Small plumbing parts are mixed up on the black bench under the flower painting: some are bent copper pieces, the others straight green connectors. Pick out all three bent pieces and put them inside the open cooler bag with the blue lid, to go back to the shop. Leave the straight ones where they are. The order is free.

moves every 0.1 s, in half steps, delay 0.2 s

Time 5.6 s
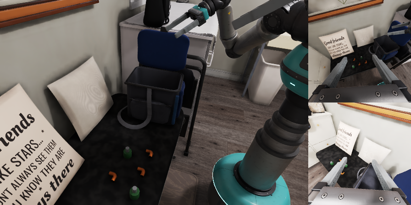C536 R518557443419552471467500594080e602581476 L543526357432564537551504586080e602532286

hold
R500504500 L500504500
R500514500e500514500 L500514500e500514500
R500528500e498528501 L500528500e500528500
R500540500e500540500 L500540500e500540500
R500548500e507546496 L500550500e502548499
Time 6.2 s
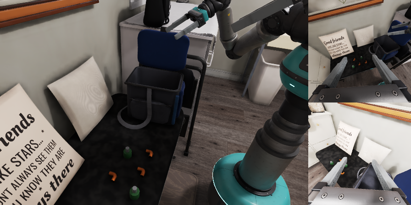C536 R518559443419552471467500594080e602582476 L544529357432564537551504586080e602533286

R500550500e507546496 L500550500e502548499
R500544500e502542499 L500542500e502542499
R500542500e500542500 L500540500e500540500
R500542500e500542500 L500542500e500542500
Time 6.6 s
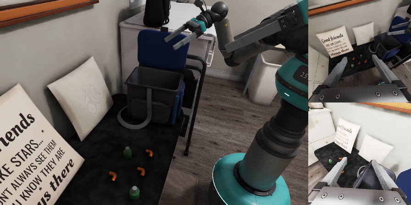C536 R518569443419552471467500594080e603592475 L544539357432564537551504586080e602543286

R500540500e498540501 L500540500e500540500
R500542500e498542501 L500542500e500542500
R500542500e498542501 L500542500e500542500
R500540500e498542501 L500542500e500542500
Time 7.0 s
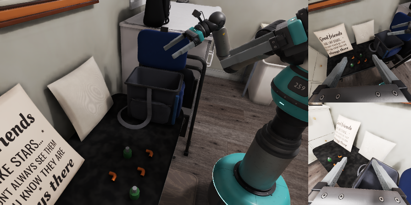C536 R518579443419552471467500594080e603601475 L544548357432564537551504586080e602552286

R500540500e500542500 L500542500e500542500
R500536500e497538502 L500536500e498538501
R500528500e490532506 L500526500e497530502
L500512500
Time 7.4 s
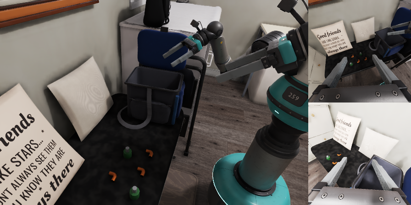C536 R518588443419551471467500594080e603610475 L544558357432564537551504586080e602561286

R500502500
hold
hold
hold
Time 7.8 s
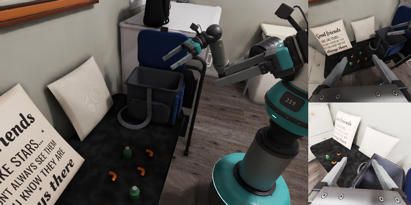C536 R518590443419551471467500594080e601614476 L544560357432564537551504586080e602565286

R484512486499502494460
R466524472495502489500
R450534458494504483500
R445542445492508479500
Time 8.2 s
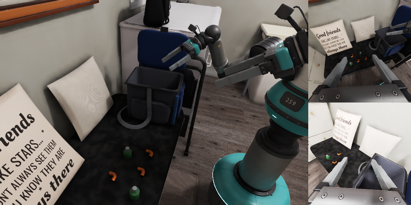C536 R515592441421554471467502595071e601614477 L544560357432564537551504586080e602565286

R443548434493510478500
R448550431493512478500
R458550432495514480500
R467550436498514482500e432438505
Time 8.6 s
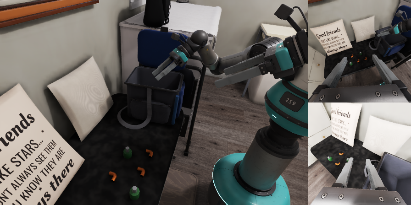C536 R503601428428564473474512596040e588606479 L543560357432564537551504586080e602565286

R475550440499514484500e435460486
R482552441500516486500e437508452
R488556435502518485500e438538428
R495562432505520485500e447548415
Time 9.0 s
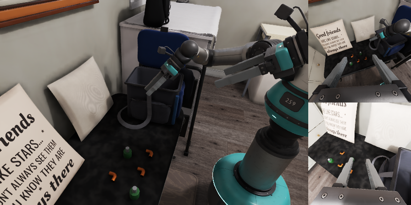C536 R496613415435573480487516598040e573596479 L544560357432564537551505586080e602565286

R504570431506522487500e458546413
R514576435509522487500e463528426
R521580442510522489500e467510443
R526586455511522491500e473502453
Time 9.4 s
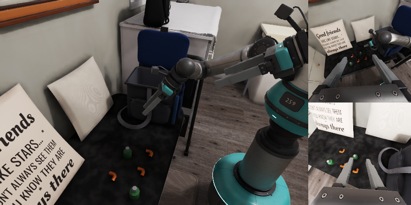C536 R496627400441581492504513599040e561605461 L543560357432564537551505586080e602565286

R529590468510522494500e481502462
R531594478508518495500e486502471
R529590489507514496500e490500480
R523574500505510497500e495500489
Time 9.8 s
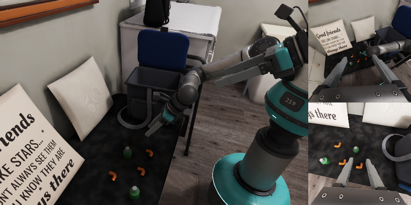C536 R501646391446584508522504598040e555607450 L543560357432564537551504586080e602565286

R517554504503506498500e499500494
R508526502e499500498
hold
R500500500499500498500
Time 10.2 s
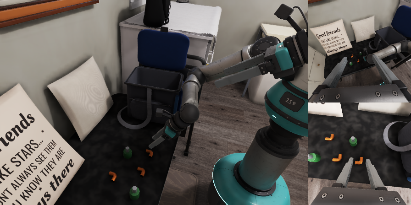C536 R506660391449585515528500596040e554607447 L543560357432564537551504586080e602565286

hold
hold
R498514504499502494500
R494532509497502488500
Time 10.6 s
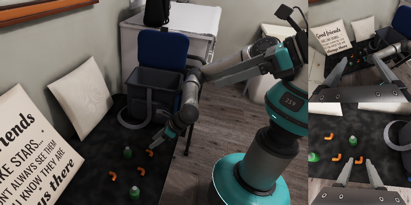C536 R506661391449585515528500596040e554607447 L543560357432564537551504586080e602565286

R489552509495502484500
R486562511496502486500
R485556510496502490500
R485542507
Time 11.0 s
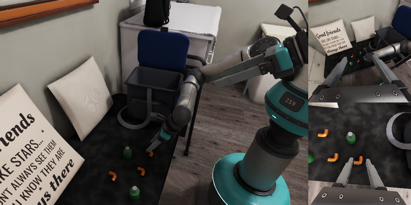C536 R504669393457589514530500595040e554607447 L544560357432564537551504586080e602565286

R486530504
R490522504
R494512501
hold
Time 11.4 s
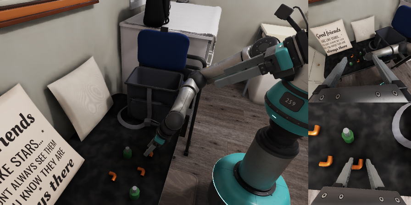C536 R501678394460591513531500595040e555609445 L543560357432564537551504586080e602565286

hold
R500498500500500500460
hold
R500500500
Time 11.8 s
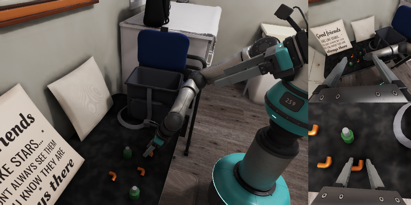C536 R500679394460591513530500595039e555610445 L543560357432564537551504586080e602565286

hold
hold
hold
hold
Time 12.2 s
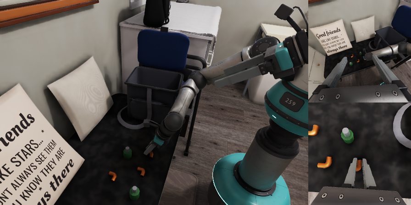C536 R500679394460591513531500595016e555610445 L543560357432564537551504586080e602565286

hold
R504478500502500499500
R507452500502502496500
R509426504504508495500
R512410509509512492500
R512402516513516490500e468458490
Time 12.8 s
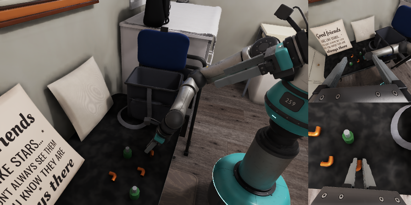C536 R501674394461591514531499595016e554608445 L543560357432564537551504586080e602565286

R512400519517520489500e458440486
R510400524519522488500e455430481
R511400529521524489500e460426480
R511406533522524491500e465424482
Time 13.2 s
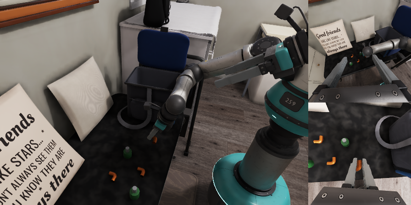C536 R504653397469592525541489591016e548599444 L543560357432564537551504586080e602565286

R508412532521522492500e468406487
R508412542521524492500e475388497
R505410553520526495500e484382501
R502420567517524497500e500400519 Le499500498
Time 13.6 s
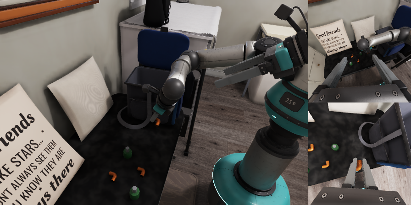C536 R506633403481588543554472580016e540582441 L543560357432564537551504586080e602565286

R499430578511522498500e512422538
R495450586504520500500e520440547
R488464590498518501500e527448554
R485480594495518503500e534462562
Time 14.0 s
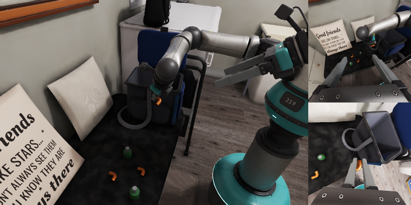C536 R507616418493583556566462565016e539560445 L543560357432564537551504586080e602565286

R485488597490516504500e537480567
R485500597490514504500
R484510595490514504500
R486514579490512504500
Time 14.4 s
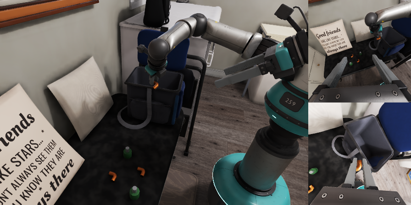C536 R504610438499585553575466557016e546552458 L544560357432564537551504586080e602565286

R490514560492508503500
R494510536497506502500
R497504514
R498500501500500500500
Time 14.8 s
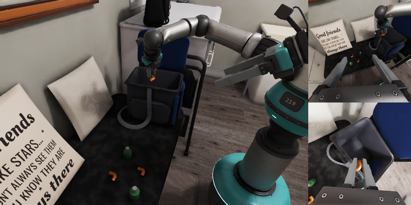C536 R501613455501588547580471552016e553556469 L544560357432564537551504586080e602565286

hold
hold
R504508514499502498500
R508520535496504498500
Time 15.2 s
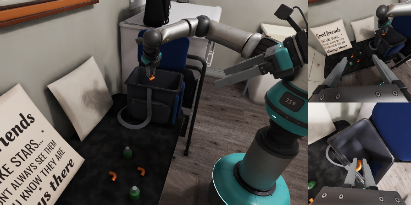C536 R501613457502589546581472551016e554556470 L543560357432564537551504586080e602565286

R512540556493508497500
R516558568491510496500
R516576568491510496500
R513586558491510496500
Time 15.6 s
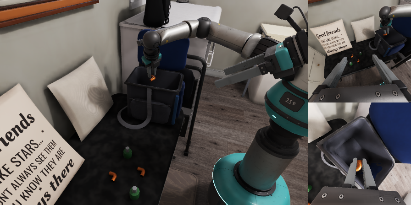C536 R502620466505590543583472549016e556558473 L544560357432564537551504586080e602565286

R512592549491510496500
R511596540492508498500
R509596530494506499500
R507596522496506500500
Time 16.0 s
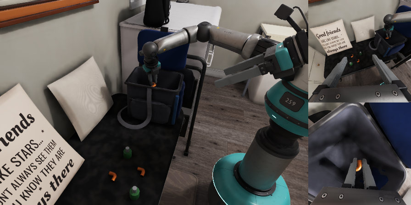C536 R506639479511593536585472544016e560564477 L543560357432564537551504586080e602565286

R506590513
R506584506497502502500
R506576499
R504568495499500503500
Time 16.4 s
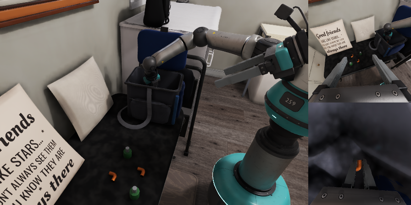C536 R507659483513594533587473542016e557569474 L544560357432564537551504586080e602565286

R502552496
R502538496501500502516
R501520497
R501508497
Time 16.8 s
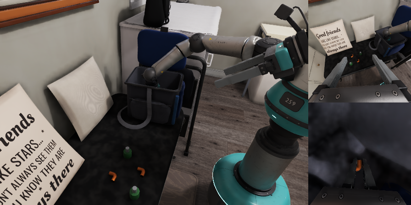C536 R508673482512594532587475541016e554575470 L543560357432564537551504586080e602565286

hold
hold
hold
R495474503500498500500
R489450505500496500500
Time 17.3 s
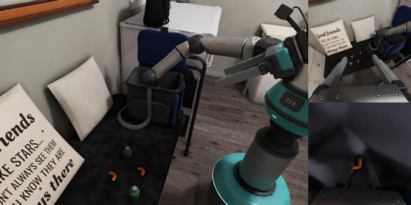C536 R508675482512594533587475541032e553576469 L543560357432564537551504586080e602565286

R486434504500496500500
R485426502500496500508
R486418500500494500500
R485412495501492502500
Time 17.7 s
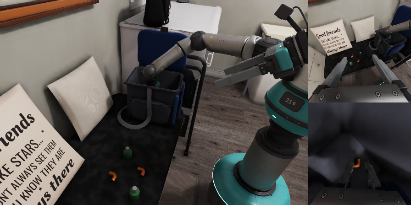C536 R506666483511594533587475543032e555572472 L543560357432564537551504586080e602565286

R483406487502492503500
R485402479502490503500
R486402466503488505500
R489406455504486507500
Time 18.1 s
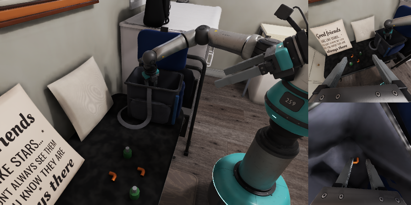C536 R503647481507594534584476548040e560567477 L543560357432564537551504586080e602565286

R491414440504484507500
R491424425504484510500e492478491
R493440413504482510500e482478483
R492458404503480508500e474478474
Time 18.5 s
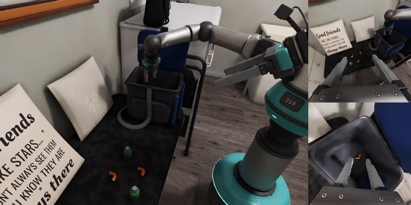C536 R500626472499593536580479556040e562563479 L543560357432564537551504586080e602565286

R490478398503480508500
R490494393501480509500
R490514393500480507500
R491528395499482506500
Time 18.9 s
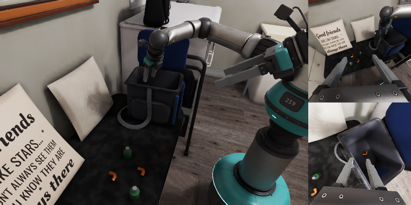C536 R498616451486592538572483567040e557559473 L543560357432564537551504586080e602565286

R492538397498482504500
R491544399498482504500
R492552401496482505500e465506440
R493556405497482507500e469510439
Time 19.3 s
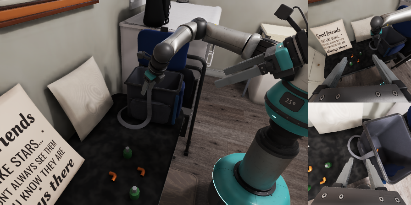C536 R497621428477591535563486577040e548558462 L543560357432564537551504586080e602565286

R495560409497484507500e472516437
R499564411496484505500
R500566413496482505500
R503568414496482505500
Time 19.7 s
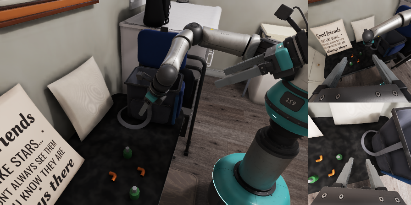C536 R495633407469590530553490584040e540560448 L543560357432564537551504586080e602565286

R505572417496484505500
R506572419494484506500
R507574420494484506500
R507572425494484506500
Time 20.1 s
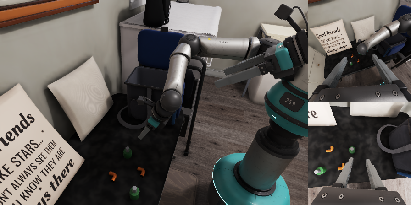C536 R496648388463590523542494590040e537568433 L543560357432564537551504586080e602565286

R509562438495486503500e505534447
R509548454495490503500
R504524476
hold
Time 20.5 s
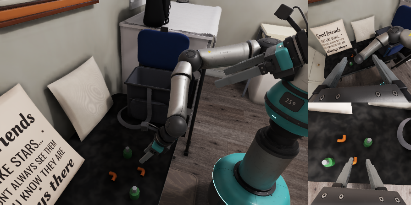C536 R498664372458589516532498595040e537577420 L543560357432564537551504586080e602565286

hold
hold
R499500498
R497504499
R493520500
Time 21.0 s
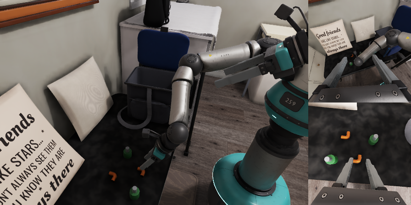C536 R498667369457589514530500595040e537579417 L543560357432564537551504586080e602565286

R485538502500502500500
R482548504
R480546505
R483536506
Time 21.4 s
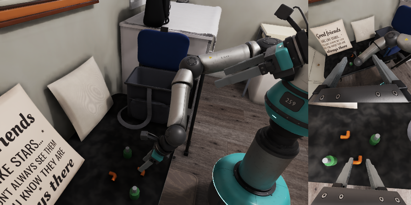C536 R496671369457589514531500595040e538582416 L543560357432564537551504586080e602565286

R488526503
R494514501
hold
hold
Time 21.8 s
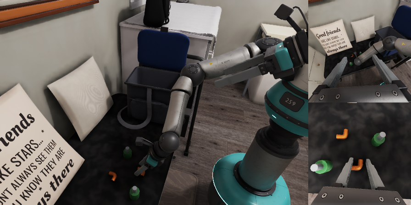C536 R493679370457589514531500595040e540588413 L543560357432564537551504586080e602565286

R500498500500500500460
hold
hold
hold
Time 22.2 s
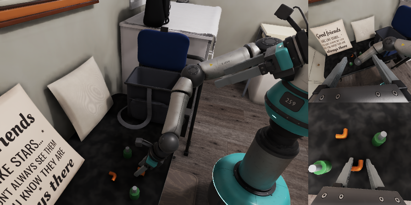C536 R493680370457589514531500595039e540588413 L543560357432564537551504586080e602565286

hold
hold
hold
hold
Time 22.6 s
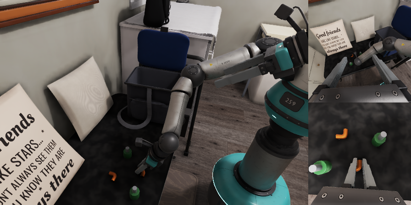C536 R492680370457589514531500595016e540588413 L543560357432564537551504586080e602565286

R502476503
R507448512
R510424527501502497500
R510414543501502494500e484436562
R509410556500502493500e490434575
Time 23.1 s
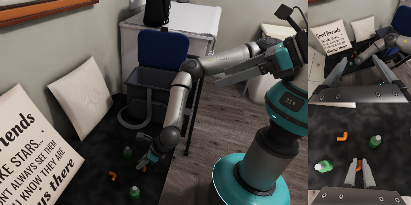C536 R494672372457589514531500595016e539584416 L543560357432564537551504586080e602565286

R510414565500502493500e499440581
R509418572500502493500
R509420575501502494500
R511424578501500494500
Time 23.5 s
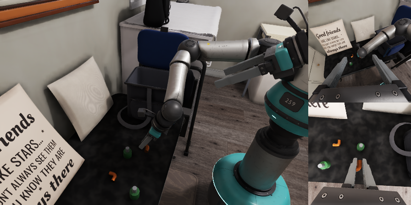C536 R495653384461591514532499595016e537571432 L543560357432564537551504586080e602565286

R512428580503500493500
R512430584503500493500
R513434586502498496500
R516438589503498498500
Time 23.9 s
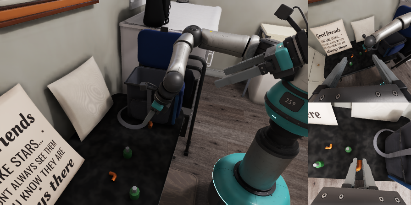C536 R498636402464592515532497595016e541562451 L543560357432564537551504586080e602565286

R517444591503498498500
R519450594505496497500
R521456598505496497500
R520462601506496499500
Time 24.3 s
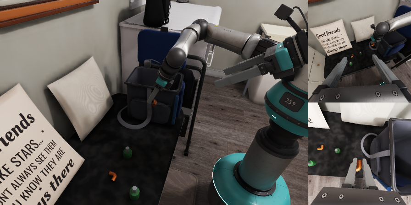C536 R501623422465592516530495595016e552560469 L543560357432564537551504586080e602565286

R522470604508496497500
R523484606511496495500
R522502604513496494500
R521528598512498493500
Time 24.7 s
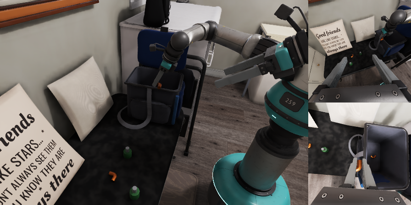C536 R506616444466592519526490596016e567564483 L544560357432564537551504586080e602565286

R521554591511498491500
R516576575511498491500e533518512
R513590558510500489500e515514505
R510598543508500490500
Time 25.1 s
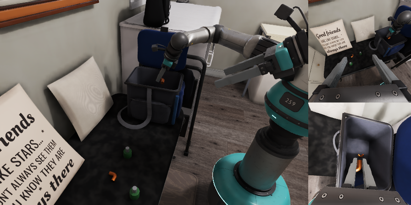C536 R511624465471592527524480595016e580569490 L543560357432564537551504586080e602565286

R508602532508500490500
R508600524505500490500
R508598516504500491500
R509592511502500492500
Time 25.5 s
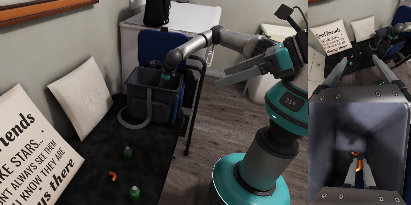C536 R513645474479592533522472593016e580570490 L544560357432564537551504586080e602565286

R507584507500498493500
R508578505500498493500
R507570500499500494500
R506552499500500496500e475516478
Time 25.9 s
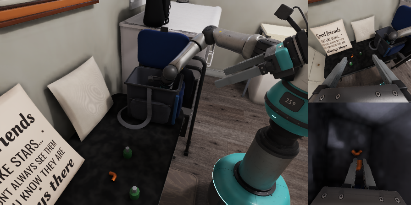C536 R515665476485593534519469593016e571569485 L543560357432564537551504586080e602565286

R504536500501500497516e487518487
R503518501
hold
hold
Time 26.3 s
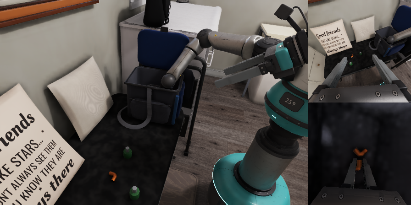C536 R516676476488593534518468593022e565572480 L544560357432564537551504586080e602565286

hold
hold
R496476498499498503500
R492452498499496506500
R489438497498496508500
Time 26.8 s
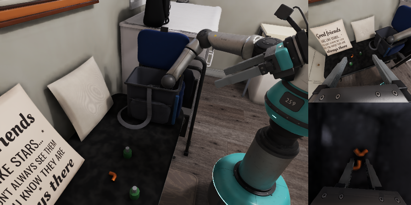C536 R516676476488593534518469593032e564572480 L543560357432564537551504586080e602565286

R487430494499496510508
R486422492499496510500
R486418492497494511500
R485412491497492511500
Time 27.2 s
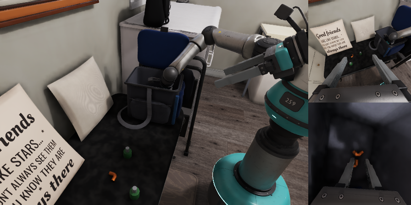C536 R513663475481593533517470594033e572569486 L543560357432564537551504586080e602565286

R484408486497492511500
R483402477496492509500
R483400473496490509500
R481406462495488508500
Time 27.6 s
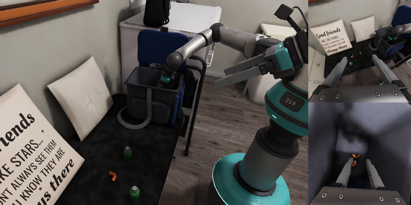C536 R510644473471591530515474595040e580567490 L543560357432564537551504586080e602565286

R478414450495486508500
R471430431493482507500
R467448417492482505500
R465472406493482504500
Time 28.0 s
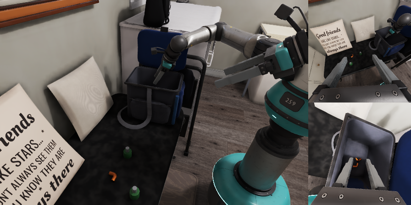C536 R506623465463590524508478597040e582566491 L543560357432564537551504586080e602565286

R462496401492482503500
R461516399492484503500
R461528404494486501500
R463536407494486501500
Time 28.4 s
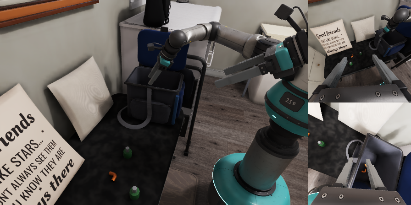C536 R499616445458590513494483598040e571565485 L544560357432564537551504586080e602565286

R464542409493484504537
R464546409493486504500
R466550411492486503500e450498446 Le499500498
R467552412493486504500
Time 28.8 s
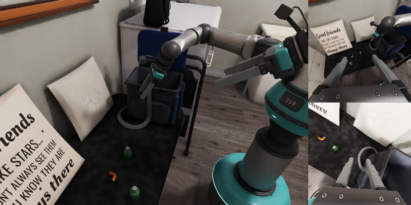C536 R490623424455589504484488598042e558566475 L543560357432564537551504586080e602565286

R469552416493486507500
R471560416492486505500
R473560418492488505500
R474562417493488507500
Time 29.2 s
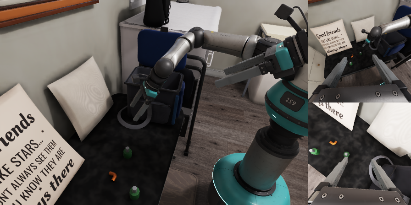C536 R483635405453588494474492596077e548568463 L544560357432564537551505586080e602565286

R477564418493486507500
R480564418493486507500
R481566420492488510500e485538434
R482568422492488510500
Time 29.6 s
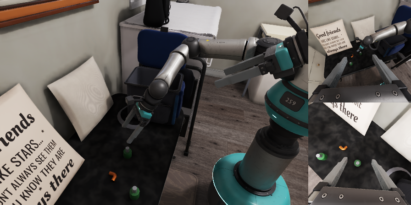C536 R477648387451586485465496594077e542575449 L543560357432564537551504586080e602565286

R484566425492488510500
R488554439494490509500
R493540455495494508500
R496520474496496505500
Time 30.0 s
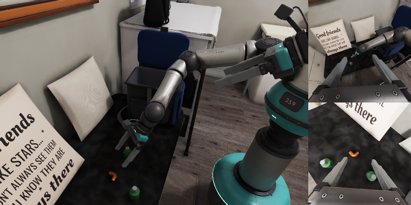C536 R474663369447581475457499590077e539585434 L543560357432564537551504586080e602565286

hold
R498500501
hold
R498504501
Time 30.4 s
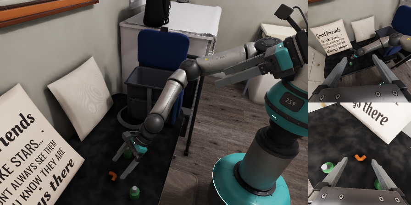C536 R473669363445579471453500589077e540589428 L544560357432564537551504586080e602565286

R488516496501500497500
R479532489
R475540487
R475540487502500499500
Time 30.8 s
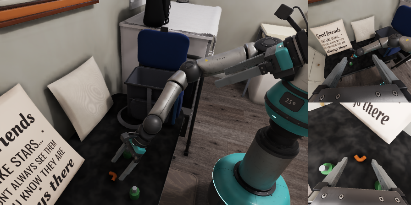C536 R471671362446579471454500589077e540590426 L544560357432564537551504586080e602565286

R478532488
R485520491
R492510498
hold
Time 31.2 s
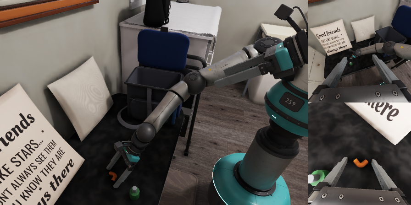C536 R466679360447580472453500589077e543596413 L543560357432564537551504586080e602565286

hold
R500500500500500500460
R500500500500500500460
R500500500500500500460
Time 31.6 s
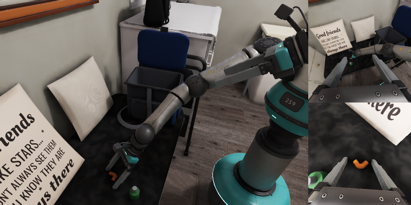C536 R466680359447580472454500589077e545598410 L543560357432564537551504586080e602565286

R500500500500500500460
R500500500500500500460
R500500500500500500490
R500500500500500500490
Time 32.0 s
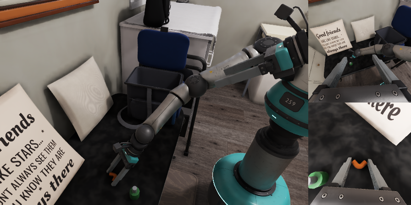C536 R466680359447580472454500589050e545598410 L543560357432564537551504586080e602565286

R500500500500500500490
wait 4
R503478508500502500500
R509452518503504498500
R513432539507506496500
R516424556509506492500e475434577
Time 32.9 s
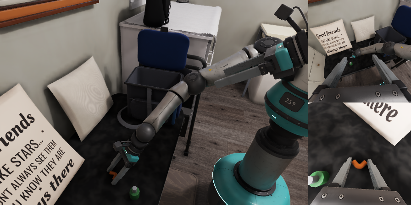C536 R466676360446580473454500589049e544596413 L543560357432564537551504586080e602565286

R513422570511508491500
R513424577514510489500
R513430581514512489500
R511432582514510489500
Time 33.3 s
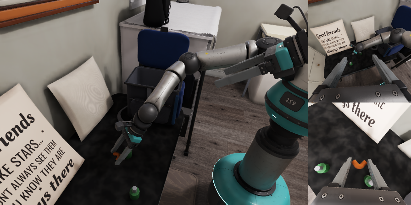C536 R469660373449584482459495591049e538583429 L544560357432564537551504586080e602565286

R509434586514510489500
R510436588514510492500
R513438589514510492500
R513440589514508492500
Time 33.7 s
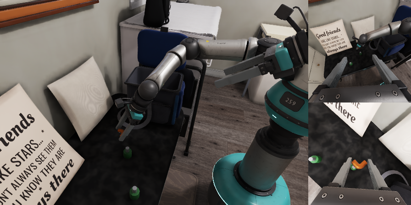C536 R471645391455589495466488593049e539572442 L543560357432564537551504586080e602565286

R513442589512508493500
R515444592512510493500
R515448592512510493500
R515448592510508494500e528474544
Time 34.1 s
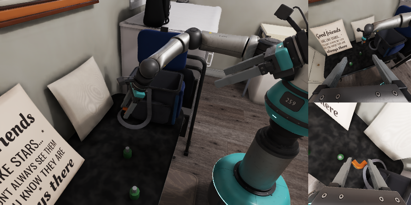C536 R474632411460591506471481594049e543566454 L543560357432564537551504586080e602565286

R518450593509508492500
R520454596510510494500
R521460598510512494500
R523464601512512493500
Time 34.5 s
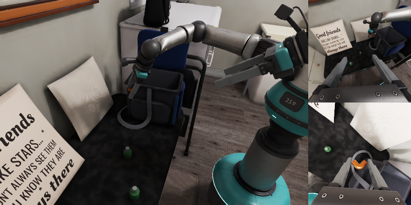C536 R478621431465593515476476594049e549561465 L544560357432564537551504586080e602565286

R523472601511514491500
R524484603508514490500
R523506601508514490500
R520532596508514490500
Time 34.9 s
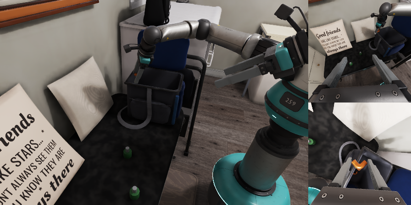C536 R483614453472593525484470594049e556560473 L543560357432564537551504586080e602565286

R512560580505510490500
R506580562501506490500
R503594543497504492500
R504600526493504497500
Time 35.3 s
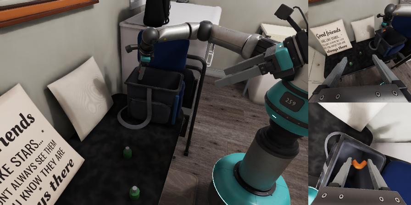C536 R487623473482593531490467594049e560563477 L544560357432564537551504586080e602565286

R508602514490504499500
R513600506488504500500
R515594502487502501500
R518588498486502504500
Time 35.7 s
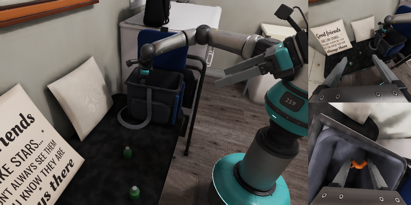C536 R488645478486595526492472596049e559567477 L544560357432564537551504586080e602565286

R520582495484504505500e500512500
R521576492484504505500
R519564493486504504500
R522558493488504503500
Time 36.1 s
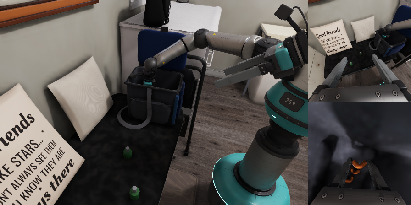C536 R492664478484597516495483598049e559571476 L543560357432564537551504586080e602565286

R515542493490502504500
R511530495492502503514
R505514497
hold
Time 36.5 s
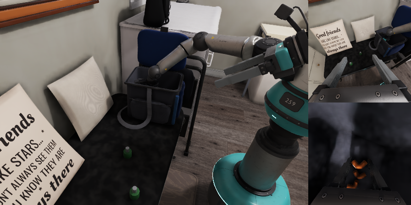C536 R496675476482598509497491600049e559574476 L543560357432564537551504586080e602565286

hold
hold
R500500500
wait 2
R500478504506500494500
R499452510513500490500
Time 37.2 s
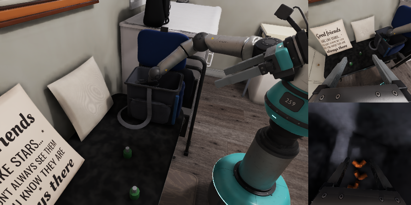C536 R496677476482598507498492600063e559575476 L543560357432564537551504586080e602565286

R499434513518502487500
R503428512518502484500
R507420507518502484500
R510414505519502486500
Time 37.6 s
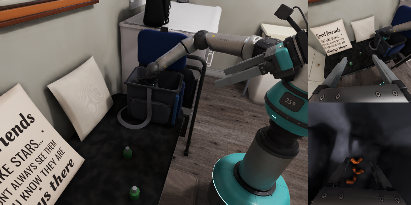C536 R496668478488598515498484599063e559572476 L544560357432564537551504586080e602565286

R515410498519500486500
R520404487518500487500
R528404478513500490500
R535406469510500494500
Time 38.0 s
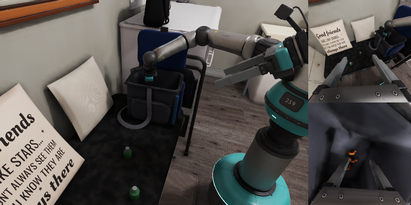C536 R498649478499596529496471596063e560568477 L543560357432564537551504586080e602565286

R540410458506498499500
R542418450503496501500
R543424445498494504500
R544430442496494505500
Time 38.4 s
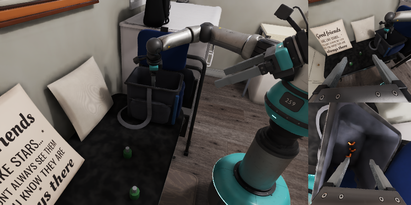C536 R505629472502593536494464593063e564565480 L543560357432564537551504586080e602565286

R539446450494496506500
R528462459496496505500
R516480476497498502500
hold
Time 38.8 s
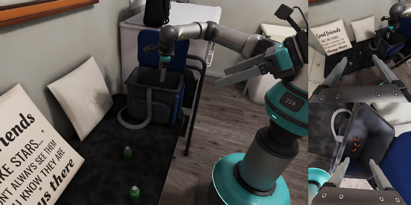C536 R514613460496594534492466594063e568564483 L544560357432564537551504586080e602565286

hold
hold
R500500500
hold
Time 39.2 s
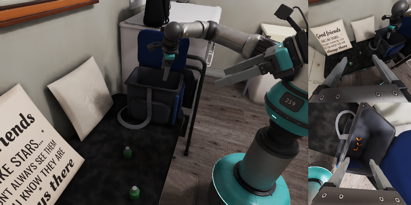C536 R516611457495594533491467594063e568563483 L543560357432564537551504586080e602565286

hold
hold
hold
hold
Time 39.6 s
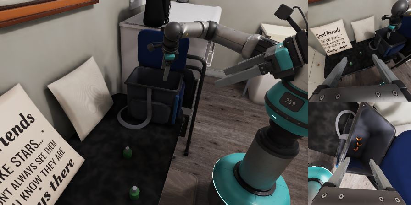C536 R516611457495594532491467594063e568563483 L543560357432564537551504586080e602565286

hold
hold
hold
hold
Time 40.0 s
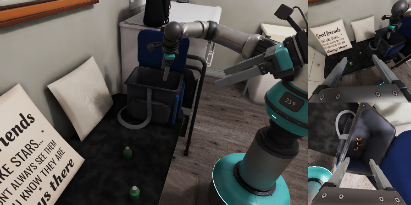C536 R516611457495594532491467594063e568563483 L543560357432564537551504586080e602565286

done
